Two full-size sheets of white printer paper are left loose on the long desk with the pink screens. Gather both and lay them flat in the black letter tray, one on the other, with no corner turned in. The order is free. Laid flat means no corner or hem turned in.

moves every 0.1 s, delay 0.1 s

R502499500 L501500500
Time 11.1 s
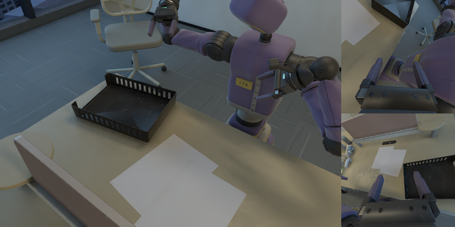C542 R493599453476549416409519538068e503627514 L569623411437565543523462590068e621639371

hold
hold
Re501499501 L502499500e501500502
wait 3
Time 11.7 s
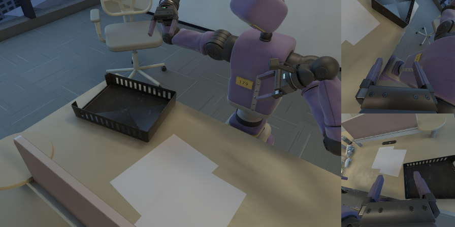C542 R493599453476549416409519538068e504627514 L570623411437565543523462590068e622639371

hold
R501497501e499498498 L502496501e504496501
R502490502e497493496 L502490501e510487502
R503482502e497485496 L502483501e514478503
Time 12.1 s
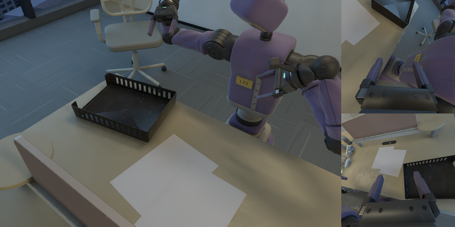C542 R493596454476549416409519538068e503626513 L570620411437565543523463590068e624636371

R502476501e497478496 L502477501e513472503
R502472500500500501500e497474497 L502472501e510468502
R502473500e498474498 L501473500e508470502
R501477500e499478499 L501477500e507475503
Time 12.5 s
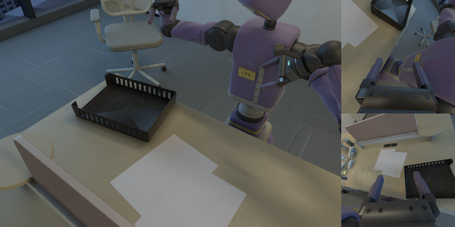C542 R493584454475549416409518538068e502615512 L570608411437565543523463590068e629622372

R501479500e499480499 L501479500e507477503
R501481500e499482498 L501481500e507479503
R501483500e499484497 L501483500e508480504
R501488500e499489496 L501489500e510484505
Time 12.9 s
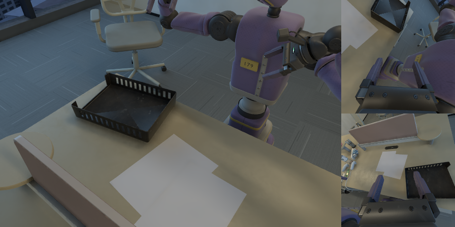C542 R493577454475549416409518538068e501607511 L570601411437565543523462590068e632612374

Re499496496 Le508492504
R501499500500500499500
hold
hold
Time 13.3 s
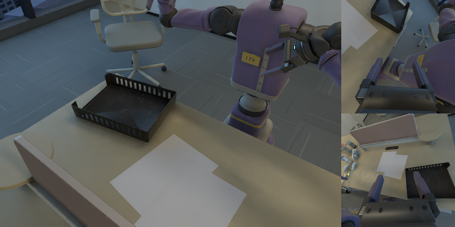C542 R493576453476549416409519537068e501606510 L570601411437565543523462590068e634610375

hold
R504504501499501499500 L499502496499499500500
R506511502498502497500 L496507490499497499497
R507520503497502494500 L492515483498495498500
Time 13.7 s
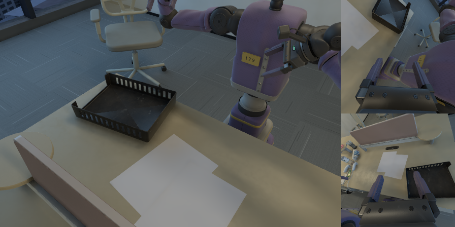C542 R494579454475548416410522539068e501609509 L568602409437566541521463591068e634611375

R508528505495503490500e508536493 L489522477497493497494
R507537508494504487500e518545497 L485529471496490496500
R505542512493505486500e531550503 L483533467495488495497
R502544515493505486500e543548507 L483535465494488494500
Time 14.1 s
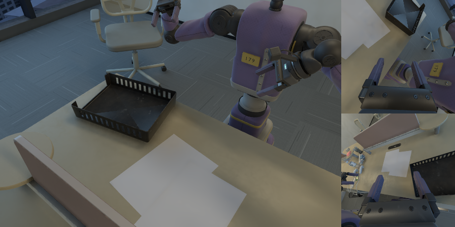C542 R496597458479543412420544541068e510628508 L560616394437572527504468595059e635616376

R501545516493505485500e551542510 L483535464494488495497
R503545515493505485500e557535509 L482535463494488495500
R505545512493506485500e558528503 L482535463494488495496
R510545509493506485500e556524492 L482535463495487495500
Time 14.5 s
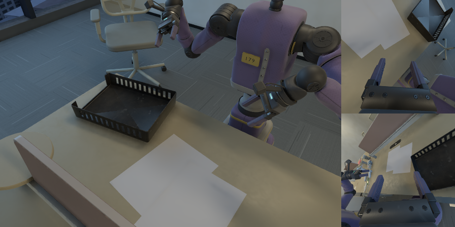C542 R497615463480538409434563540068e534645510 L553630380439578513488475596052e630621377

R515545505493505485500e554521484 L482535463495487495497
R520545501493505485500e557512486 L483534463494488495500
R521541499494505487500e554505488 L484531466494489495500
R514524499497503492500e535496501 L491519480496493497500
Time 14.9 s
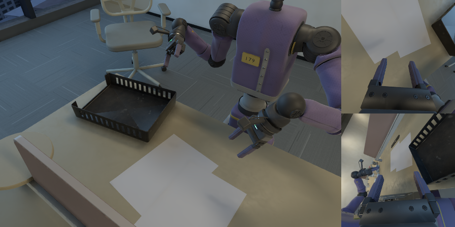C542 R504635464480531407452580537068e560651504 L545645365445583497469483594049e622625378

R505507500e516487519 L497506494498497499500
Re508482527
Re506481527
R502500501e506481525 L500500499500499500497
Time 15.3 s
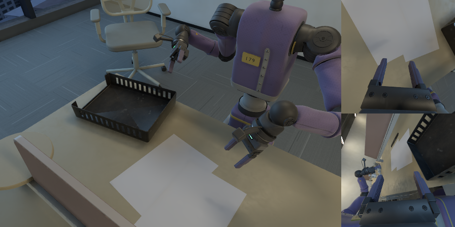C542 R505637464481532407455581537068e566644513 L544647363446584494467485593049e621625378

R511513497497502496500e519488507 L494511487498496499500
R523529493494504490500 L487525473496492497495
R531536490494504487500 L483532465495489495500
R533534489494504488500e537494476 L483533465495488495500
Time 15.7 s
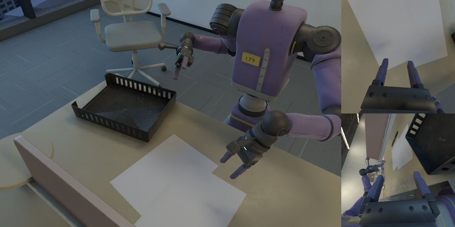C542 R514647461480528406467588533068e579641510 L539657353451586485457490590043e614627378

R522522493496503492500e522487496 L489522477496492497500
R509508499e503483519
Re493481530
Re489481529
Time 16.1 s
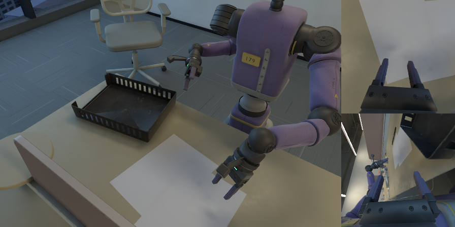C542 R519653459479526406474592531068e584633514 L536662347454587479450494587043e608627379

R506504498499501497500e494483520 L498503496499498499497
R520516492496503492500e510491500 L493513486498495498497
R532524487494504489496 L490518480497494497500
R537523484493504487500 L493515484497495498500
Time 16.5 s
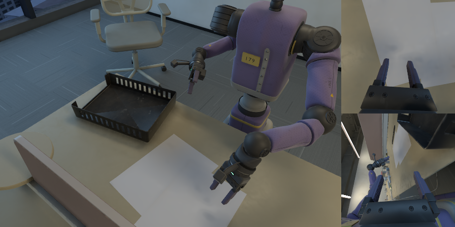C542 R527659455478523405485595526068e588629515 L533667341458587475445498584040e602627380

R536520485493504487494e519493484 L496508491498497499500
R532518487494504488500e510492495 L499503497499498499500
R526514489495503491500e504494500
R518510493496501494500e501498501
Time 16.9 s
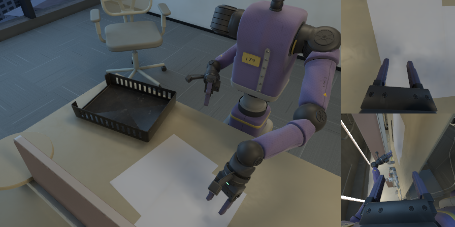C542 R540667449475518405503598518062e594625511 L532670339460588472443500582040e598626381

R511506496498500496500e500500500
Re500500501
R501500501500500499500
hold
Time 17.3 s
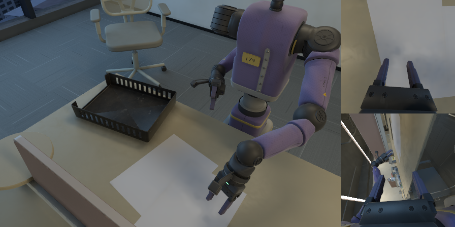C542 R543669448475517405507599516062e594625511 L532670339460588472443500582040e598626381

hold
hold
hold
L501498501
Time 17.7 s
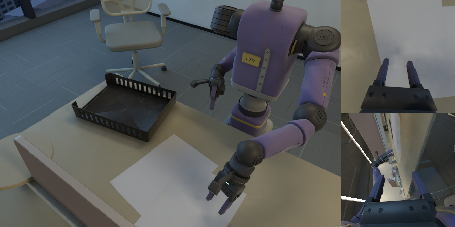C542 R543669448475517405507598516062e594625511 L532670339460588472443500582040e598626381

R501500502 L501498502
hold
hold
hold
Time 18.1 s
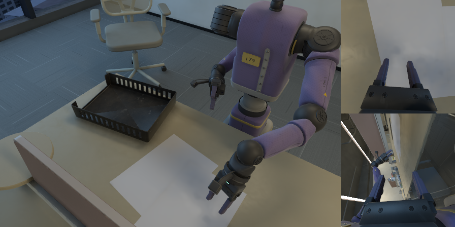C542 R543669448475517405507599516062e594625511 L532670339460588472443500582040e599626381

R500504501 L501505501
R500509500500500500503e493506503 L501511501
R500514500e489509505 L500517501
R500519500500500500504e488512503 L500520502
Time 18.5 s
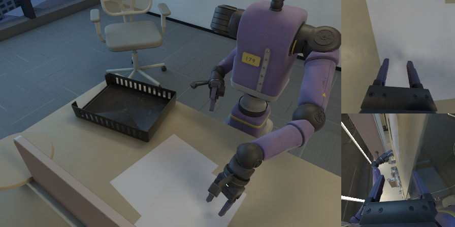C542 R543673448475517405507599516065e592627512 L532674339460588472443500582040e597627382

R500522500e490514498 L500517502
R500521499 L501511501
R500516499 L501507501
R500511500 L501504501
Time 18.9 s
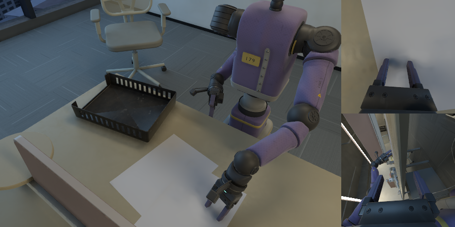C542 R543682447475517405507599516067e588633510 L531681339460587472443500582040e595628384

R500506501 L501502501
hold
L501502501500500500500
hold
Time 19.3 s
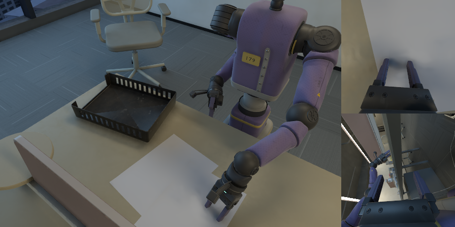C542 R543683447475517405507599516067e588634510 L531681339460587472443500582040e595628384

hold
hold
hold
L505502505
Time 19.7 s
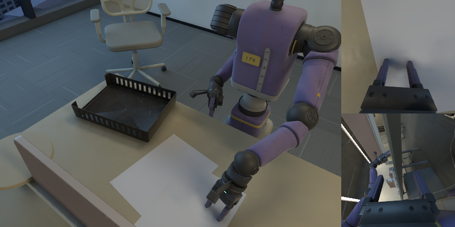C542 R543683447475517405507598516067e588634510 L531681339460587472443500582040e595628384

R501500500 L510502509500499500500
R501500500 L519502516500498500500
L525501522501498499500
L528501526501498499500
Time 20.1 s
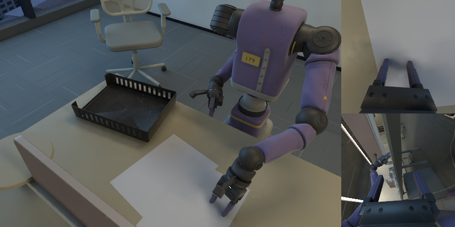C542 R543683447475517405507598516067e588634510 L538681345460587471441500581040e607633383

L528501528500497500500
R500500500 L527501531500497500500
L525501532501497499500
L523501534501497499500
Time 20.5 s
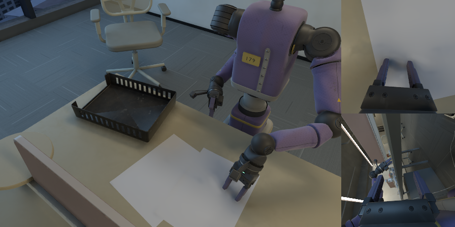C542 R543683447475517405507598516067e588634510 L550680357461587469437500578040e622636386

L520501535501497499500
L516501536501496499500
L513501537500496500500
L510501539500496500500
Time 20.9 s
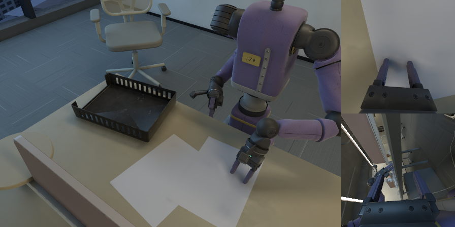C542 R543683447475517405507598516067e588634510 L557680373463587467433500575040e630639390

L506501540501497499500e501505506
L501500540501497499500e490488484
L498501538501497500500e477473468
L497501536500496500500e465472470
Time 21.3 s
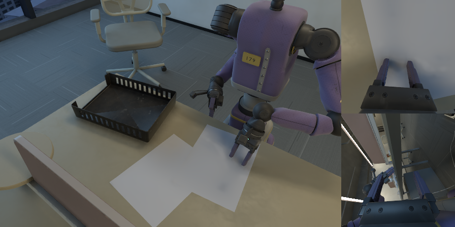C542 R543683447475517405507598516067e588634510 L557681391465587465429500571040e626635385

L496501537500496499500e458482482
L493501535501497499500e460495496
L491501534501498499500e465504505
L489501530e469507510
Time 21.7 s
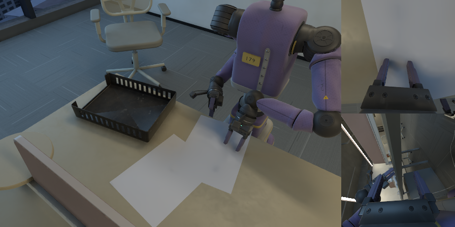C542 R543683447475517405507598516067e588634510 L555681404467587464427500568040e609632382

L489501527500499500500e472506511
L489501524e473502511
L489501522e473499510
L489501521e473498510
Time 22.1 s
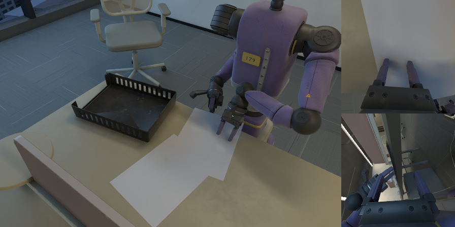C542 R543683447475517405507598516067e588634510 L550681415467587464426500567040e597633387

L489501519e475497510
L491501515e481496508
L495501511e487496506
L498501506e493498503
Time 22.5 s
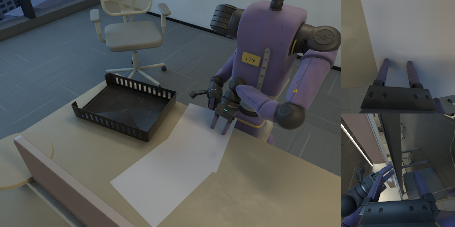C542 R543683447475517405507598516067e588634510 L546681421467587464426500567040e589632391

hold
hold
hold
hold
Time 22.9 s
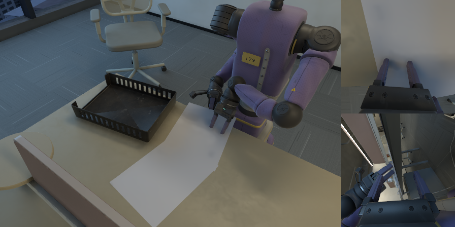C542 R543683447475517405507598516067e588634510 L545681422467587464426500567040e588631391

hold
R501499500
hold
hold
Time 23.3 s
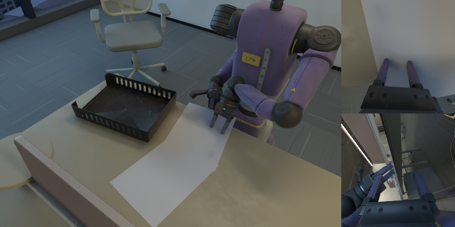C542 R543683447475517405507598516067e588634510 L545681422467587464426500567040e588631391

R501498501500500500460 L501497500
R501497501500500500460 L501494500e496493497
R501498500499500500460e494499508 L501495499
R501499500499500500467e487499515
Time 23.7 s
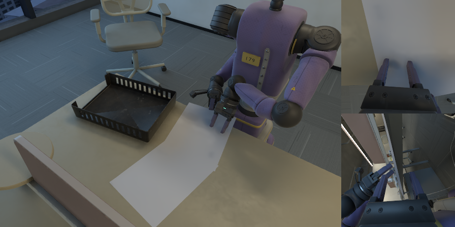C542 R543683447475517405507599515036e587633511 L545679421467587464426500567040e587630390

Re485498517 L501499501
R501498501500500500479e488497513 L503494497e500493495
R501496501 L507486489501500499500e504485487
R501495500 L513482478e514481479
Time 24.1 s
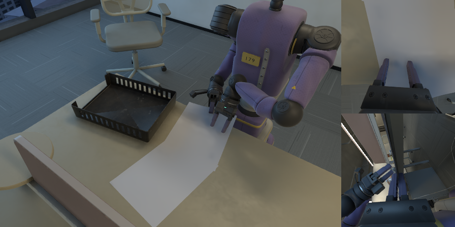C542 R543682447475516405507599515002e582632517 L547676419468588464426500567040e588627387

R501495500 L518481468501500499500
R501495500 L522482461502502499500
L524486458501505499500
R501496500 L524490457500508499500
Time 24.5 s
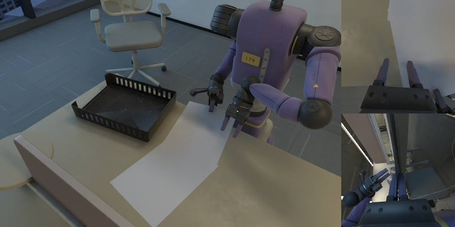C542 R543680447475517405507599515002e583631518 L555669403467589468429499570040e604616375

R501493500501500500500 L524493456500511499500
R500488499 L524494457500513499500
R499483497501500499500 L523495459500513499500e552474502
R498482490502500499500 L519496466500510499500
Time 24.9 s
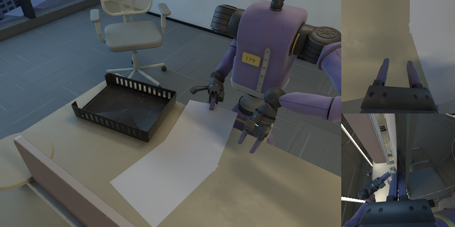C542 R543675446475519405508598517002e583628520 L565666384463589475443500582040e629605372

R495483481503500499500 L513497476500507500500
R492486473505500497500 L507498487499504500500
R489488466507500496500
R486487461507501496500e405527505 L500499500
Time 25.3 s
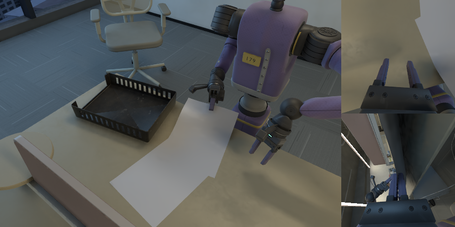C542 R540669433477527407512596525002e568632525 L569666376462589477449500586040e637602374

R483488460508501496500e396527483
R483491462510500496500e414523464
R483490462511499496500e437519454
R484486462511499496500
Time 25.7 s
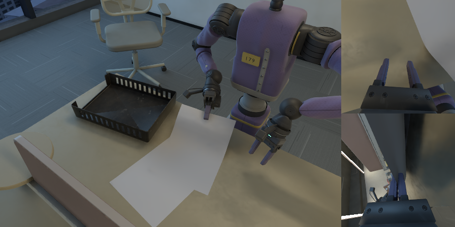C542 R532664415478540411518591537002e532643513 L569666376462589477449501586040e637602374

R485480464510499496500
R487473467509500496500
R490468470508500496500
R492464473507500497500
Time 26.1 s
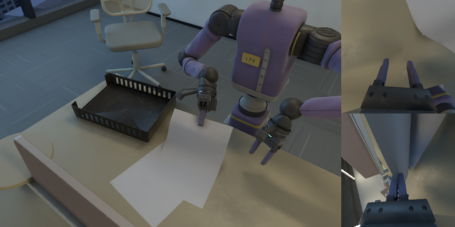C542 R526653400481554418523584549002e519646490 L569666376462589477449501586040e637602374

R494460476506500497500
R494457479505500497500e482483448
R492453483504500498500e483477453
R491451487
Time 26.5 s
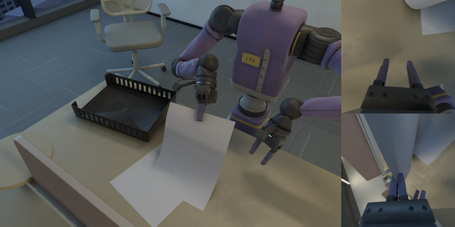C542 R523635390483561422526579556002e511639467 L569666376462589477449500586040e637602374

R491450489501500500500
R490449490501500500500 L496500501500501500500
R490448490 L490500500
R489451491500501499500e488459477 L480501499500501499500
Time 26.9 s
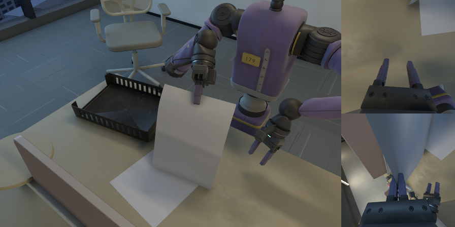C542 R518613385484563424526577558002e507625452 L567666376462589477449500586040e635602373

R488456495500502499500e483454490 L468502497501502499500
R482465504500506500500e482460504 L459502496501503500500
R476477515500511499500e483470515 L454502496500503500500
R472488524500515499500e484479523 L453502496499503500500
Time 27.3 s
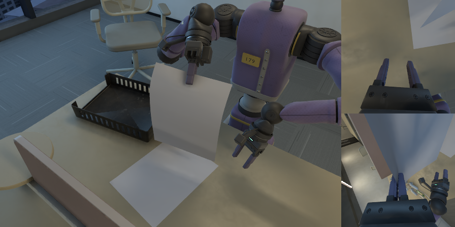C542 R511598386477563426533577556002e499608452 L550667374462590479452500588040e618602371

R470496529500517499500e484484531 L453502496500503500500
R469499531501518499500e486486533 L453502496500503500500
R468500532501518499500e489487534 L454503495500503501500
R469500532501518499500e493489530 L455503494500503501500
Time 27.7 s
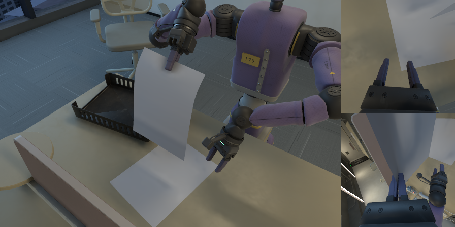C542 R497597399460564435547576545002e493601467 L529669372462591482457500590040e599604374

R470500532500518499500 L457502495500503500500
R470500532500518499500e498496524 L465501496500503500500
R469500532501519499500e499492524 L477500498
R470499532501519500500e500493522 L489500499
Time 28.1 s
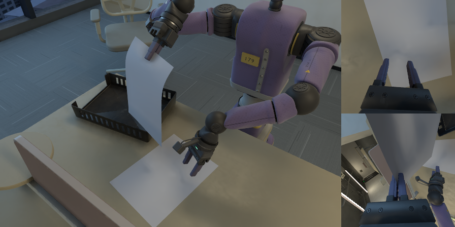C542 R482597413444565449559575530002e492598480 L513670370462591484460500592040e585607381

R471499532501518500500e501496520 L497499499
R471500532500518499500
R471500532500519499500
R471499533501519500500
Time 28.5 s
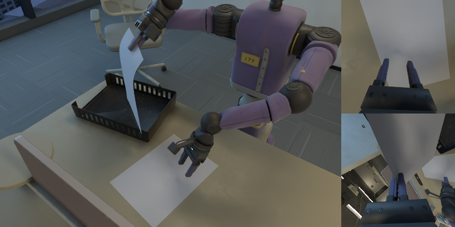C542 R469597428433566466566574513002e492597489 L512670369461591483460500592040e583608382

R471499533501519500500
R471500532500519499500
R471500532500518499500
R472499533501518500500
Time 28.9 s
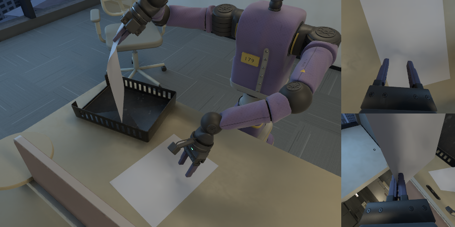C542 R453597444427568489569572492002e494596495 L512670369461591483460500592040e583608382

R472499533501519500500 L502499501
R473500531501518500500
R474499530500517500500
R479499525500514500500
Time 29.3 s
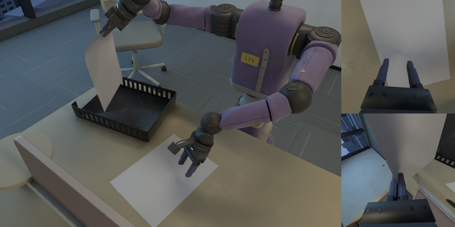C542 R442598456427568507566572477002e494596497 L512670369461591483460500592040e583608382

R486499517500510500500
R493499509501506500500
R499499503
hold
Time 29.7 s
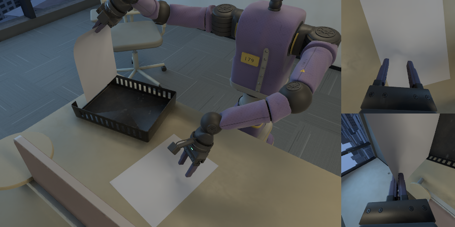C542 R438598461429569515563572471002e494596496 L512670369461591483460500592040e583608382

hold
hold
hold
hold
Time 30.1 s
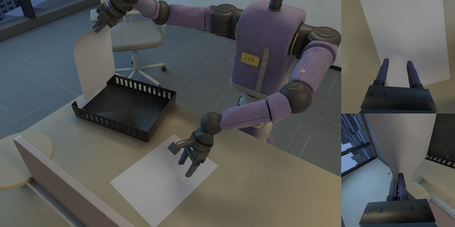C542 R438598461429569514563572471002e494596496 L512670369461591483460500592040e583608382

R503499500 L503499501
hold
L503499500
hold
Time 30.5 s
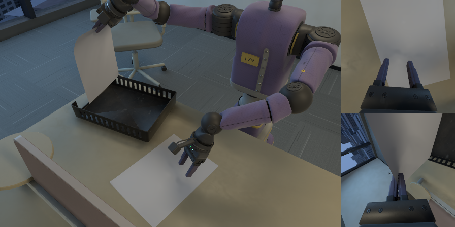C542 R438598461429569514563572471002e494596496 L512670369461591483460500592040e584608382

hold
hold
hold
hold
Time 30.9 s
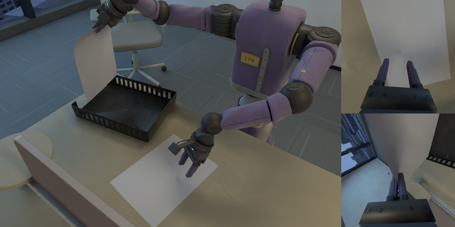C542 R438598461429569514563572471002e494596496 L512670369461591483460500592040e584608382

hold
R499503502
R495509504500501501500
R489517506500501502500
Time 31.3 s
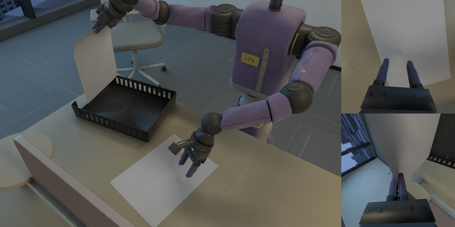C542 R436600462428568515563572471002e494596497 L512670369461591483460500592040e584608382

R485522507500500502500
R486525507
R492526505500499501500
R505524499500500500500
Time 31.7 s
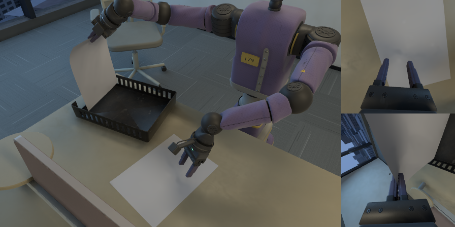C542 R430611464427567515561573471002e496598501 L512670369461591483460500592040e584608382

R517520493499500498500
R526517489498500497500
R532516486498500496500
R535519485498500495500
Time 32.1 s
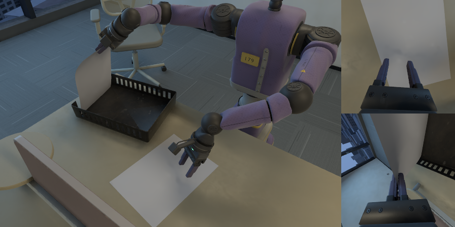C542 R440619459429569513564571470002e497599503 L512670369461591483460500592040e584608382

R536523485498500494500
R535528485497500494500
R533532485497500494500
R531535487498500495500
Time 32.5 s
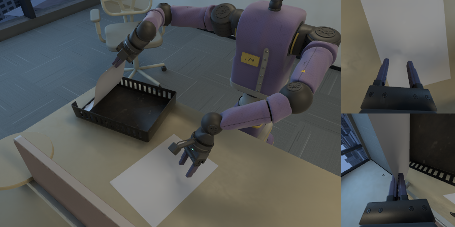C542 R456634452436576510570564467002e497601503 L512670369461591483460500592040e584608382

R529537487498500496500
R527536488498500496500e497511488
R526535489498500496500e498513488
R524533490498500497500e499516488
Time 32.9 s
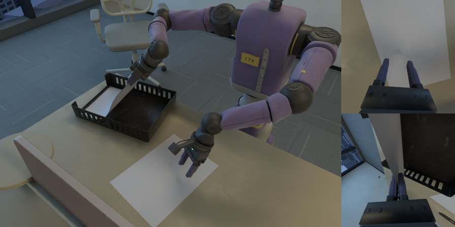C542 R466648447439579509573560466002e496606499 L512670369461591483460500592040e584608382

R523531491499500498500
R520528492500500498500
R518525493
R516522494
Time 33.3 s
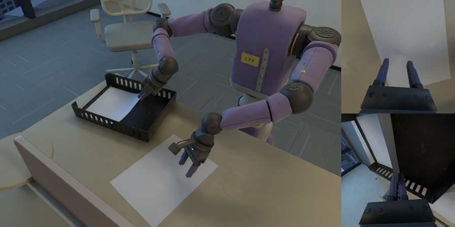C542 R474661443441580508574558465002e496614494 L512670369461591483460500592040e584608382

R514519494
R510514496
R507508498
R505504499
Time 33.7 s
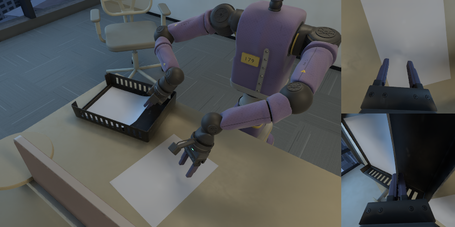C542 R478668441441581508574558465002e497618491 L512670369461591483460500592040e584608382

hold
hold
hold
hold
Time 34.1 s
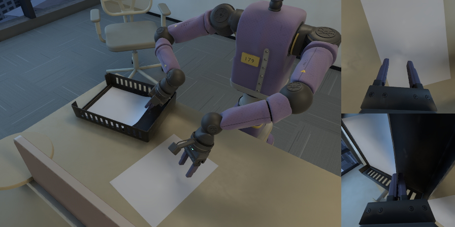C542 R479669441441581508574557465002e497618491 L512670369461591483460500592040e584608382

hold
R500498501
hold
hold
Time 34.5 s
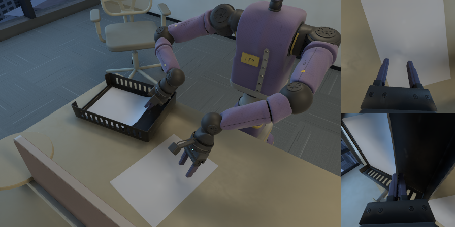C542 R478668441441581508574557465002e497618491 L512670369461591483460500592040e584608382

hold
R501499500500500500519
hold
hold
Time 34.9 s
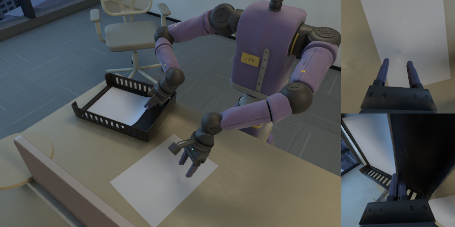C542 R478668441441581508574557465002e497618491 L512670369461591483460500592040e584608382

hold
hold
hold
hold
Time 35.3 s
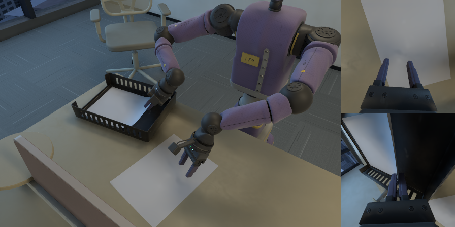C542 R478668441441581508574557465021e497618491 L512670369461591483460500592040e584608382

hold
hold
hold
R503498500
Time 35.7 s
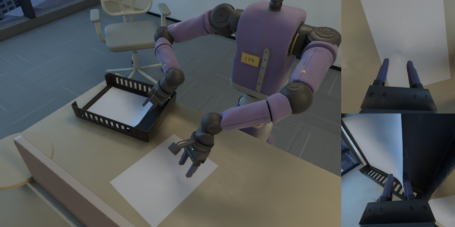C542 R478668441442581508574557465021e497618491 L512670369461591483460500592040e584608382

R505496499
R508492498499500500500
R511488496
R514483495500500501500
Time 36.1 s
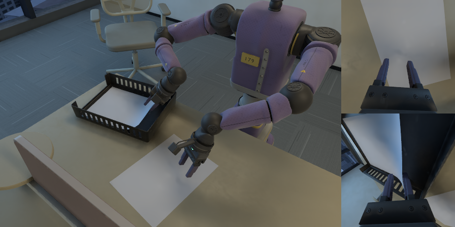C542 R481665440442581508574557465021e497618490 L512670369461591483460500592040e584608382

R517477493501500503500
R518475492502498505500
R517477491502495508500e496495479
R513483492501492509500e494487483
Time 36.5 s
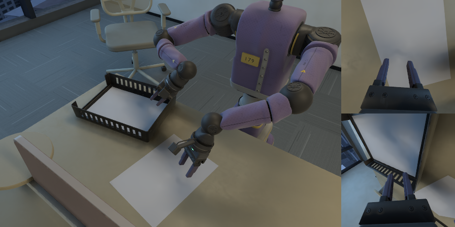C542 R488655436435576507571563469021e496618484 L512670369461591483460500592040e584608382

R509491493499489509500e496491492
R507497493498486508503
R505500491497484507500
R504500489497484508500
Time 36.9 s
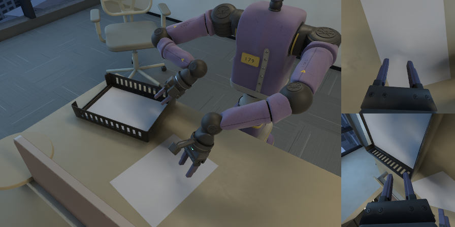C542 R491653432427567491568571481024e495616483 L512670369461591483460500592040e584608382

R504500487497484508500
R506501484497484508500 L502502501
R512502482497484508500 L502506501
R520503481497484507500 L502511501
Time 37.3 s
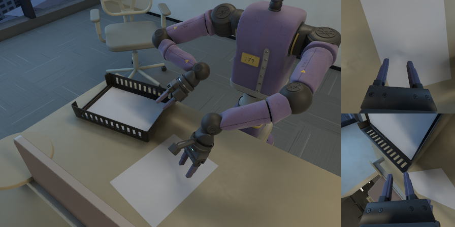C542 R493654425424557470562579494024e495618483 L512672369461591483460500592040e583609382

R526503481497484507500 L502517501500501501500
R532504482497484508500 L502518501
R536504484497484508500e507514479 L502514501
R537504489497484508500e508513481 L502509501
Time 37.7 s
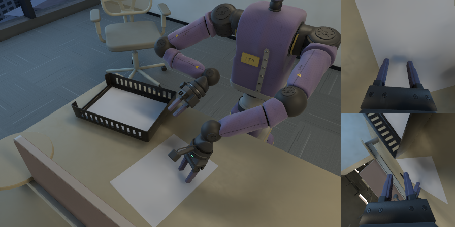C542 R506656417428547449552585504024e498624476 L512679369461590484461500592040e582614384

R537505494497484508500e509513486 L502505501
R535506501497484507503e509512494 L504502504
R529508509498484507500e507512508 L507501508500498500500
R525510516498484508504e506512521 L511501515500497500500
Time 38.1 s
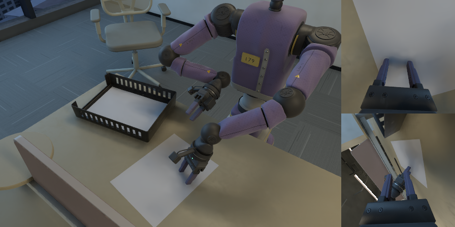C542 R521659417438537431540591512027e502630474 L513681370460590483460500592040e583614384

R524510522497484508500e507511529 L515501523500495499500
R524510526496485508500e507508533 L519501528500494499500
R523511526497485508500e506504531 L521501530500493500500
R523510526497484507509e505500527 L522501532500493500500
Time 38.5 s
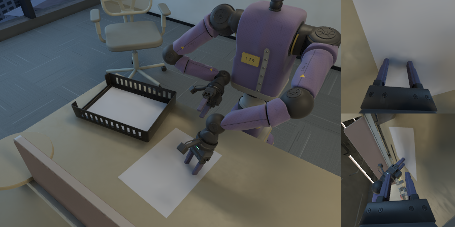C542 R532665430454525415523596516037e505634487 L521681383462590479451500587040e587612381

R522509528497484507500e504498525 L522501532501493500500
R520510530497486507511e505497524 L522501532500493499500
R519510531498488506500e506497522 L522501532500492499500
R516512527498490505510e506499516 L522501533501492500500
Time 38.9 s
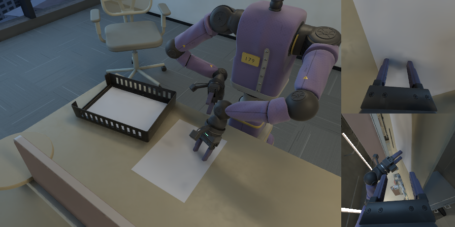C542 R540669441469519407512598516050e508633498 L529681395465590475443500582040e589614380

R511518519498493504500e508504510 L522501532501493500500
R507523511499496502506e509508504 L522501531500493499500
R503525504 L521501531500493499500
R501523500501500500503 L519501529500495500500
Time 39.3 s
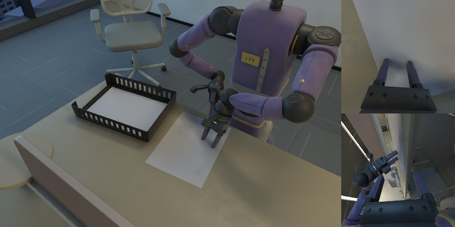C542 R543678447475516404507599515065e512637500 L537681409468590472434500575040e587618383

R500516498 L518501526500497500500
R501509499 L516501523500497499500
L513501520e494506507
L511501515e495504505
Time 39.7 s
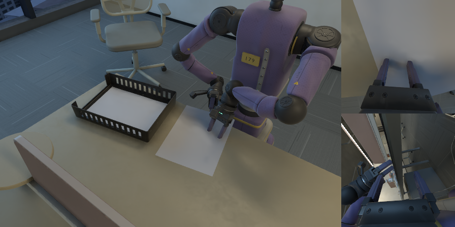C542 R543683447475517405508599515068e514639499 L544681419469590471432500573040e585622386

L508502511e498504503
L505501506e499502502
hold
R501500500 L502501501500500500500
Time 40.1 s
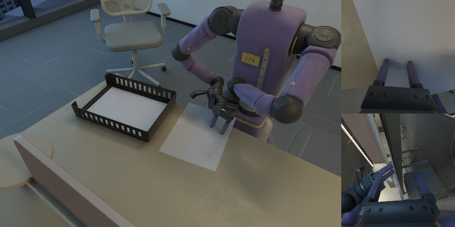C542 R543683447475517405508598516068e514639499 L545681421469590471431500573040e584623387

hold
hold
hold
hold
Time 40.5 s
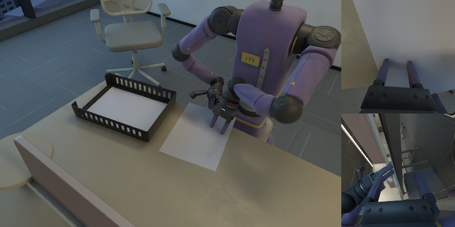C542 R543683446475517405508598516068e514639499 L545681422469590471431500573040e584623387

R501500500
hold
hold
R501498501500500501460 L502498500
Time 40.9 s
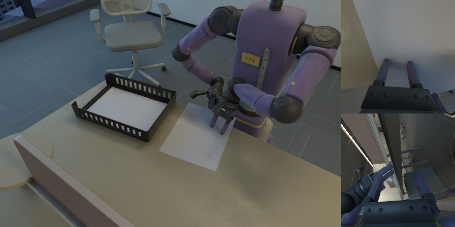C542 R543684446475517405508598516068e514639499 L545681422469590471431500573040e584623387

R501496501500500501460 L503493498
R501495501500500500460 L506485492
R501494500500500500460 L510480483501499500500
R502494500500500500460 L517480472501498499500
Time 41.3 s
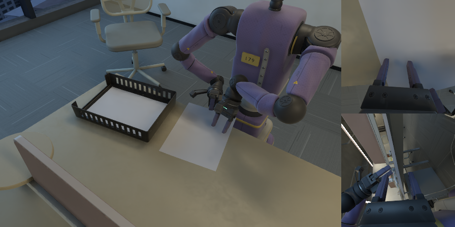C542 R543682447475517405507598516029e513638499 L548675418469591471431500572040e588620383

R502494500500500500471 L521480463501498499507
R501496500 L524481459501498499500e542472475
R501497500 L525482457501498499516e547471480
R501495500 L525483456501497499500e551473486
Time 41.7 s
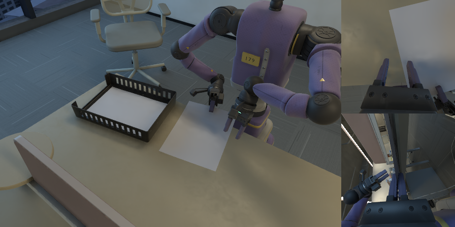C542 R543680447475517405507598516002e513637500 L557667400471592472429499570040e606608373

R501491500 L525483456501497499525
R500486498501500500500 L525484457500498498500
R499482494502500499500 L523486461500498498520
R496482485503500499500 L517490471500498499500
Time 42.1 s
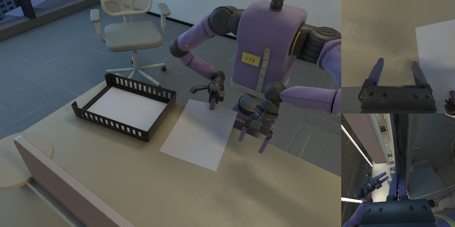C542 R543674445475519405508598518002e510634501 L567660381474593472427500568068e628599371

R494484476504500498500 L511493482500498500500
R491487468505500497500e488492488 L505496491
R488489463507500497500e487492484
R486490461509500496500e487491482
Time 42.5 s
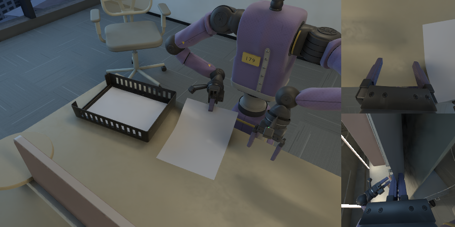C542 R538669431476528407512596526002e505630497 L570658376474593472426500567068e633598373

R484489460509500496500e486490480
R483488460509500496500
R483487460510500495500
R484482462510500496500
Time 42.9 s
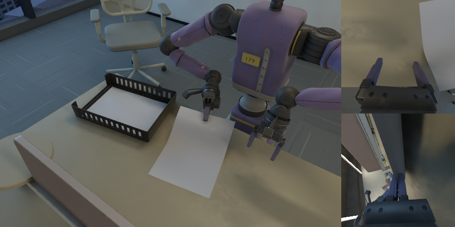C542 R530663411479544413519589541002e500626488 L570658376475593472426500567068e633598373

R486476465509500496500
R489470468508500496500
R492466472507500496500e490473471
R494463475507500497500
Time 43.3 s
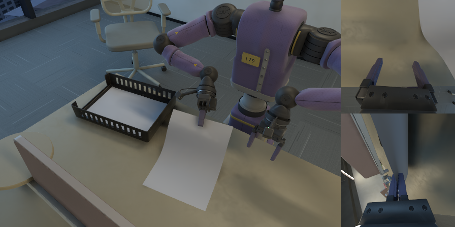C542 R526651398482554418523584550002e495616476 L570658376475593472426500567068e633598373

R494460478507500497500
R494456482505500498500
R493452486503500499500
R492451489502500499500
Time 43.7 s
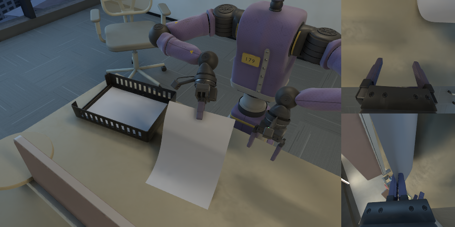C542 R522632390483561422525579556002e493603468 L570658376475593472426500567068e633598373

R491450489
R491449489501501499500
R491450491
R489454494501502499500
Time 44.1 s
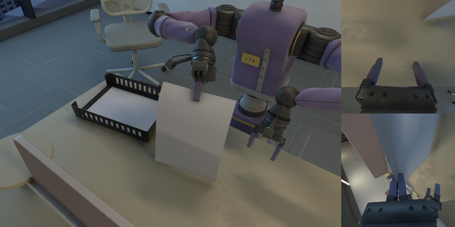C542 R518609384484562423526578557002e494591465 L570658376475593472426500567068e633598373

R486461499501504499500e504478498
R480473509500508499500
R474485519500513500500
R470494526500516500500
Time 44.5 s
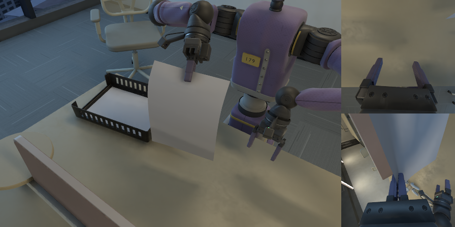C542 R509597388475563426534577554002e494584468 L570658376474593472426500567068e633598373

R468499530501518499500
R468500532501519499500
R468501532500519499500
R468501532500519499500
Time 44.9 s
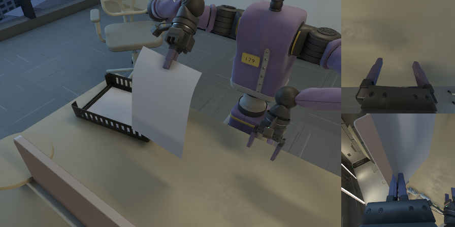C542 R495597401458564436548576543002e493585479 L570658376474593472426500567068e633598373

R468501533501519499500
R468500533501519499500
R468500533501519499500
R469501533501519499500
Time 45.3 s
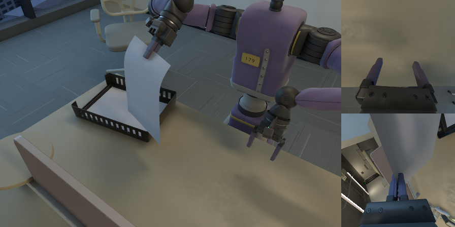C542 R481597415443565450560575529002e493587488 L570658376475593472426500567068e633598373

R469501533500520500500
R469501533500520500500
R469501533501519499500
R469500533501519499500
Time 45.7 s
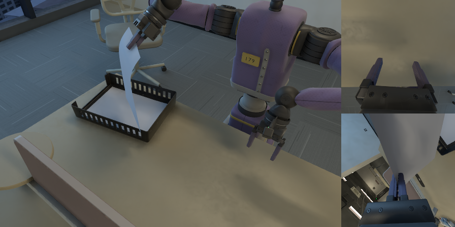C542 R467597429432566468567573511002e494589495 L570658376475593472426500567068e633598373

R470500533500519500500e503500509
R470500533500519500500
R470500533501519500500
R471501533501519500500
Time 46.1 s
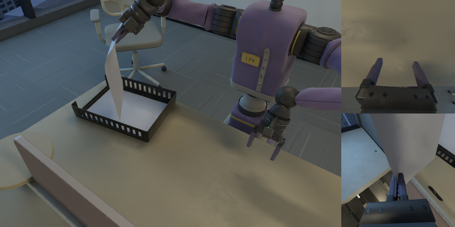C542 R454597443427567488568573492002e495590499 L570658376475593472426500567068e633598373

R471501533501519500500
R472500532501519500500
R475500529501517500500
R482500522500513500500
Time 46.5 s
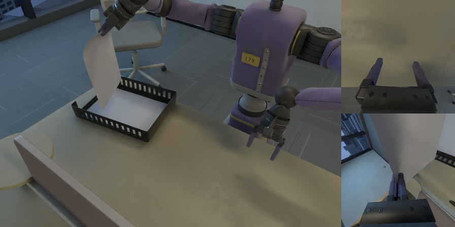C542 R440598458428569510565572473002e495590499 L570658376475593472426500567068e633598373

R489499515500509500500
R496499507
R500499502
hold
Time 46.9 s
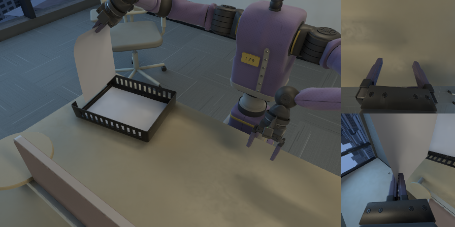C542 R438597461429569514563572470002e495590499 L570658376475593472426500567068e633598373

hold
hold
hold
L501500500
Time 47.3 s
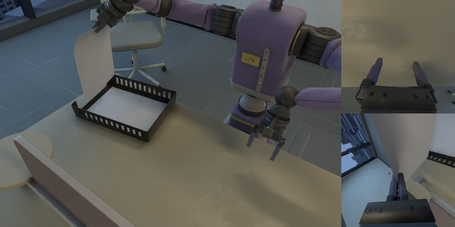C542 R438597461429569514563572470002e495590499 L570658376475593472426500567068e633598373

hold
L501500500
hold
hold
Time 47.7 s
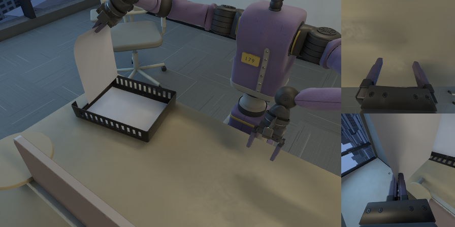C542 R438597461429569514563572470002e495590499 L570659376475593472426500567068e633598373

hold
hold
hold
hold
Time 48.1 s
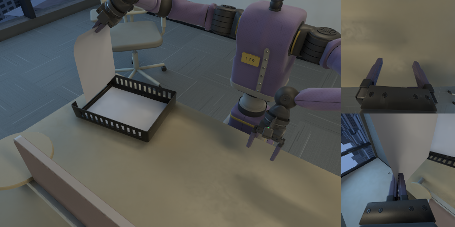C542 R438597461429569514563572470002e495590499 L570659376475593472426500567068e633598373

hold
hold
hold
hold
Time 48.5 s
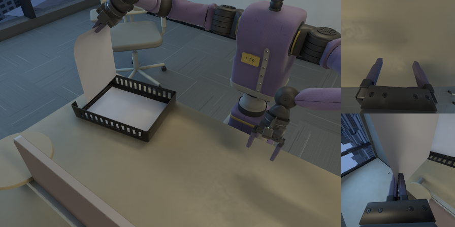C542 R438597461429569514563572470002e495590499 L570659376475593472426500567068e633598373

hold
R499504502
R494509504501500501500
R488516507501501502500
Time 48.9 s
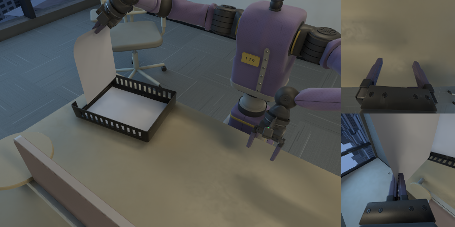C542 R436600461428568515563572471002e495591499 L570659376475593472426500567068e633598373

R485522508
R487525507500500502500
R493526505
R505523499500500500500
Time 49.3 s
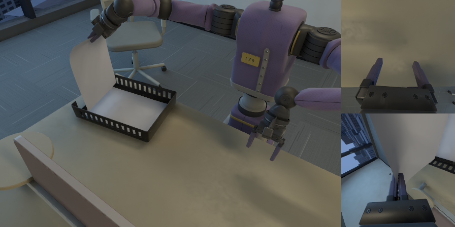C542 R430611464427566516561574471002e496594502 L570659376475593472426500567068e633598373

R517520493499500498500
R526517489498500496500
R532517486498500495500
R535519485498500495500
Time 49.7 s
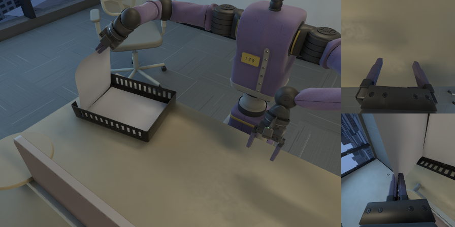C542 R440620460430570514564571469002e497595503 L570659376475593472426500567068e633598373

R536523485497500495500
R535528485497500494500
R533532485498500494500
R531535486498500495500
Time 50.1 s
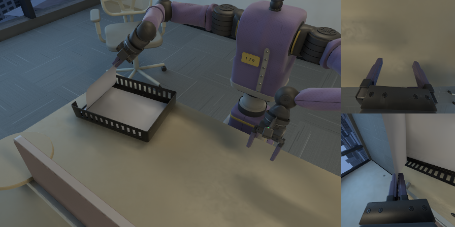C542 R454632453435575512569565467002e496597503 L570658376475593472426500567068e633598373

R529536488498500495500e495504489
R527537489498500496500
R525535489498500496500
R524534490
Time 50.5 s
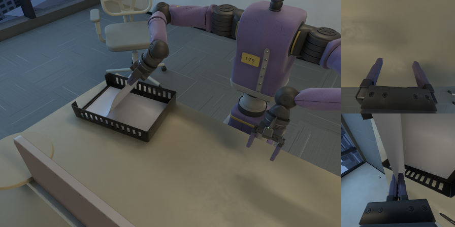C542 R466648447439579510572560465002e495600498 L570659376475593472426500567068e633598373

R522531491499500498500
R520527492499500498500
R518525493
R515522494
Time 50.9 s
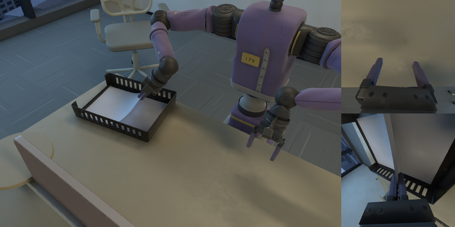C542 R474661443441580509574558465002e493605492 L570659376475593472426500567068e633598373

R513519495
R510514496
R507509498
R504504500
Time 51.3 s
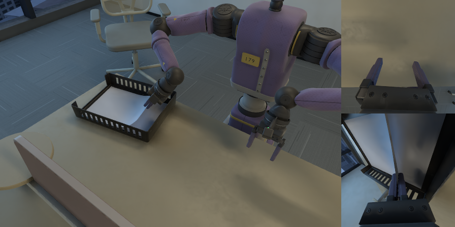C542 R478668441441580509574558465002e493608487 L570659376475593472426500567068e633598373

hold
hold
R501499500
hold
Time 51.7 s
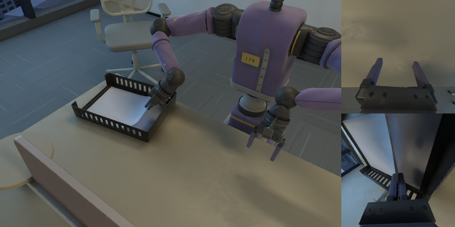C542 R478669441441581509574558465002e493608487 L570659376475593472426500567068e633598373

R501499501500500500519
R501499501
hold
hold
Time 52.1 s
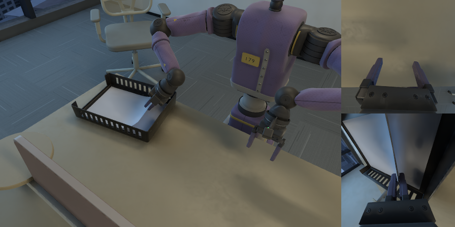C542 R479669441441581509574558465020e493608487 L570659376475593472426500567068e633598373

hold
hold
hold
hold
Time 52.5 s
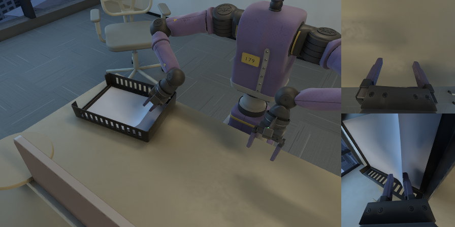C542 R479669441441581509574558465021e493608487 L570659376475593472426500567068e633598373

R502498500
R503496499
R506493498499500500500
R510489497
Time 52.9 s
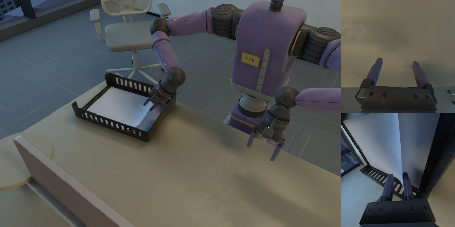C542 R480667441442581509574557465021e493608487 L570659376475593472426500567068e633598373

R513483495e498494491
R515478493501500502500
R518474492502500504512
R520470492503500505500
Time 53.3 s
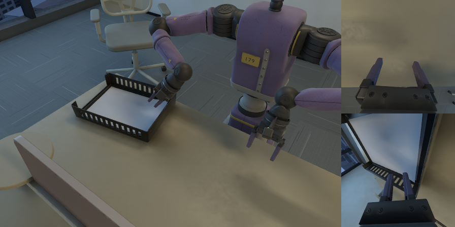C542 R486658438439579509572560465021e492606482 L570659376475593472426500567068e633598373

R519467492502500504536e498489479
R518468493e499483480
R516474494500500500522e499483484
R511482496500500499500e500486488
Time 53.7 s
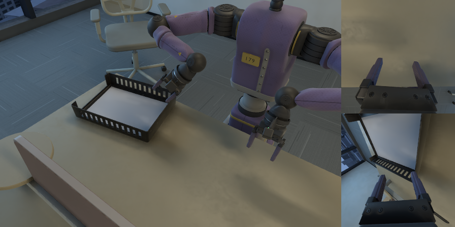C542 R494645434437577510570563466068e492600475 L570659376475593472425500567068e633598373

R506490498e500491493
R503495500
hold
hold
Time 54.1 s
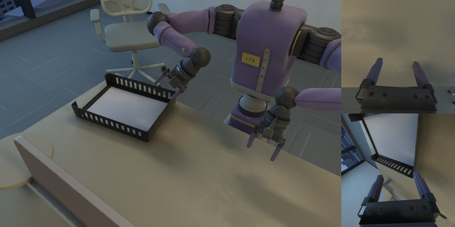C542 R495642434437577510571562466068e492597473 L570659376475593472426500567068e633598373

hold
hold
hold
hold
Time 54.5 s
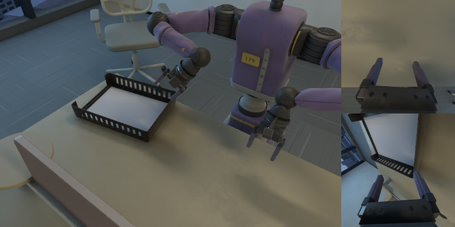C542 R495642434437577510571562466068e492597473 L570659376475593472426500567068e633598373

hold
hold
hold
hold
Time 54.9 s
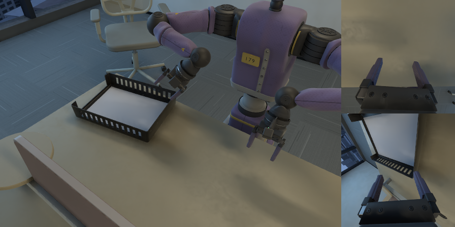C542 R495642434437577510571562466068e492597473 L570659376475593472426500567068e633598373

hold
hold
hold
hold
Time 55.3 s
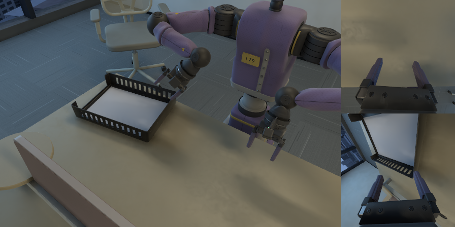C542 R495642434437577510571562466068e492597473 L570659376475593472426500567068e633598373

hold
hold
hold
hold
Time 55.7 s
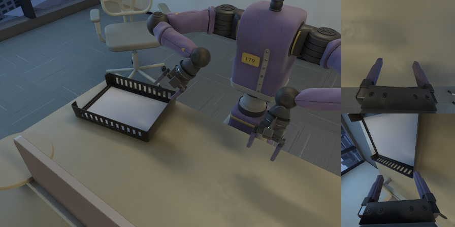C542 R495642434437577510571562466068e492597473 L570659376475593472426500567068e633598373

done
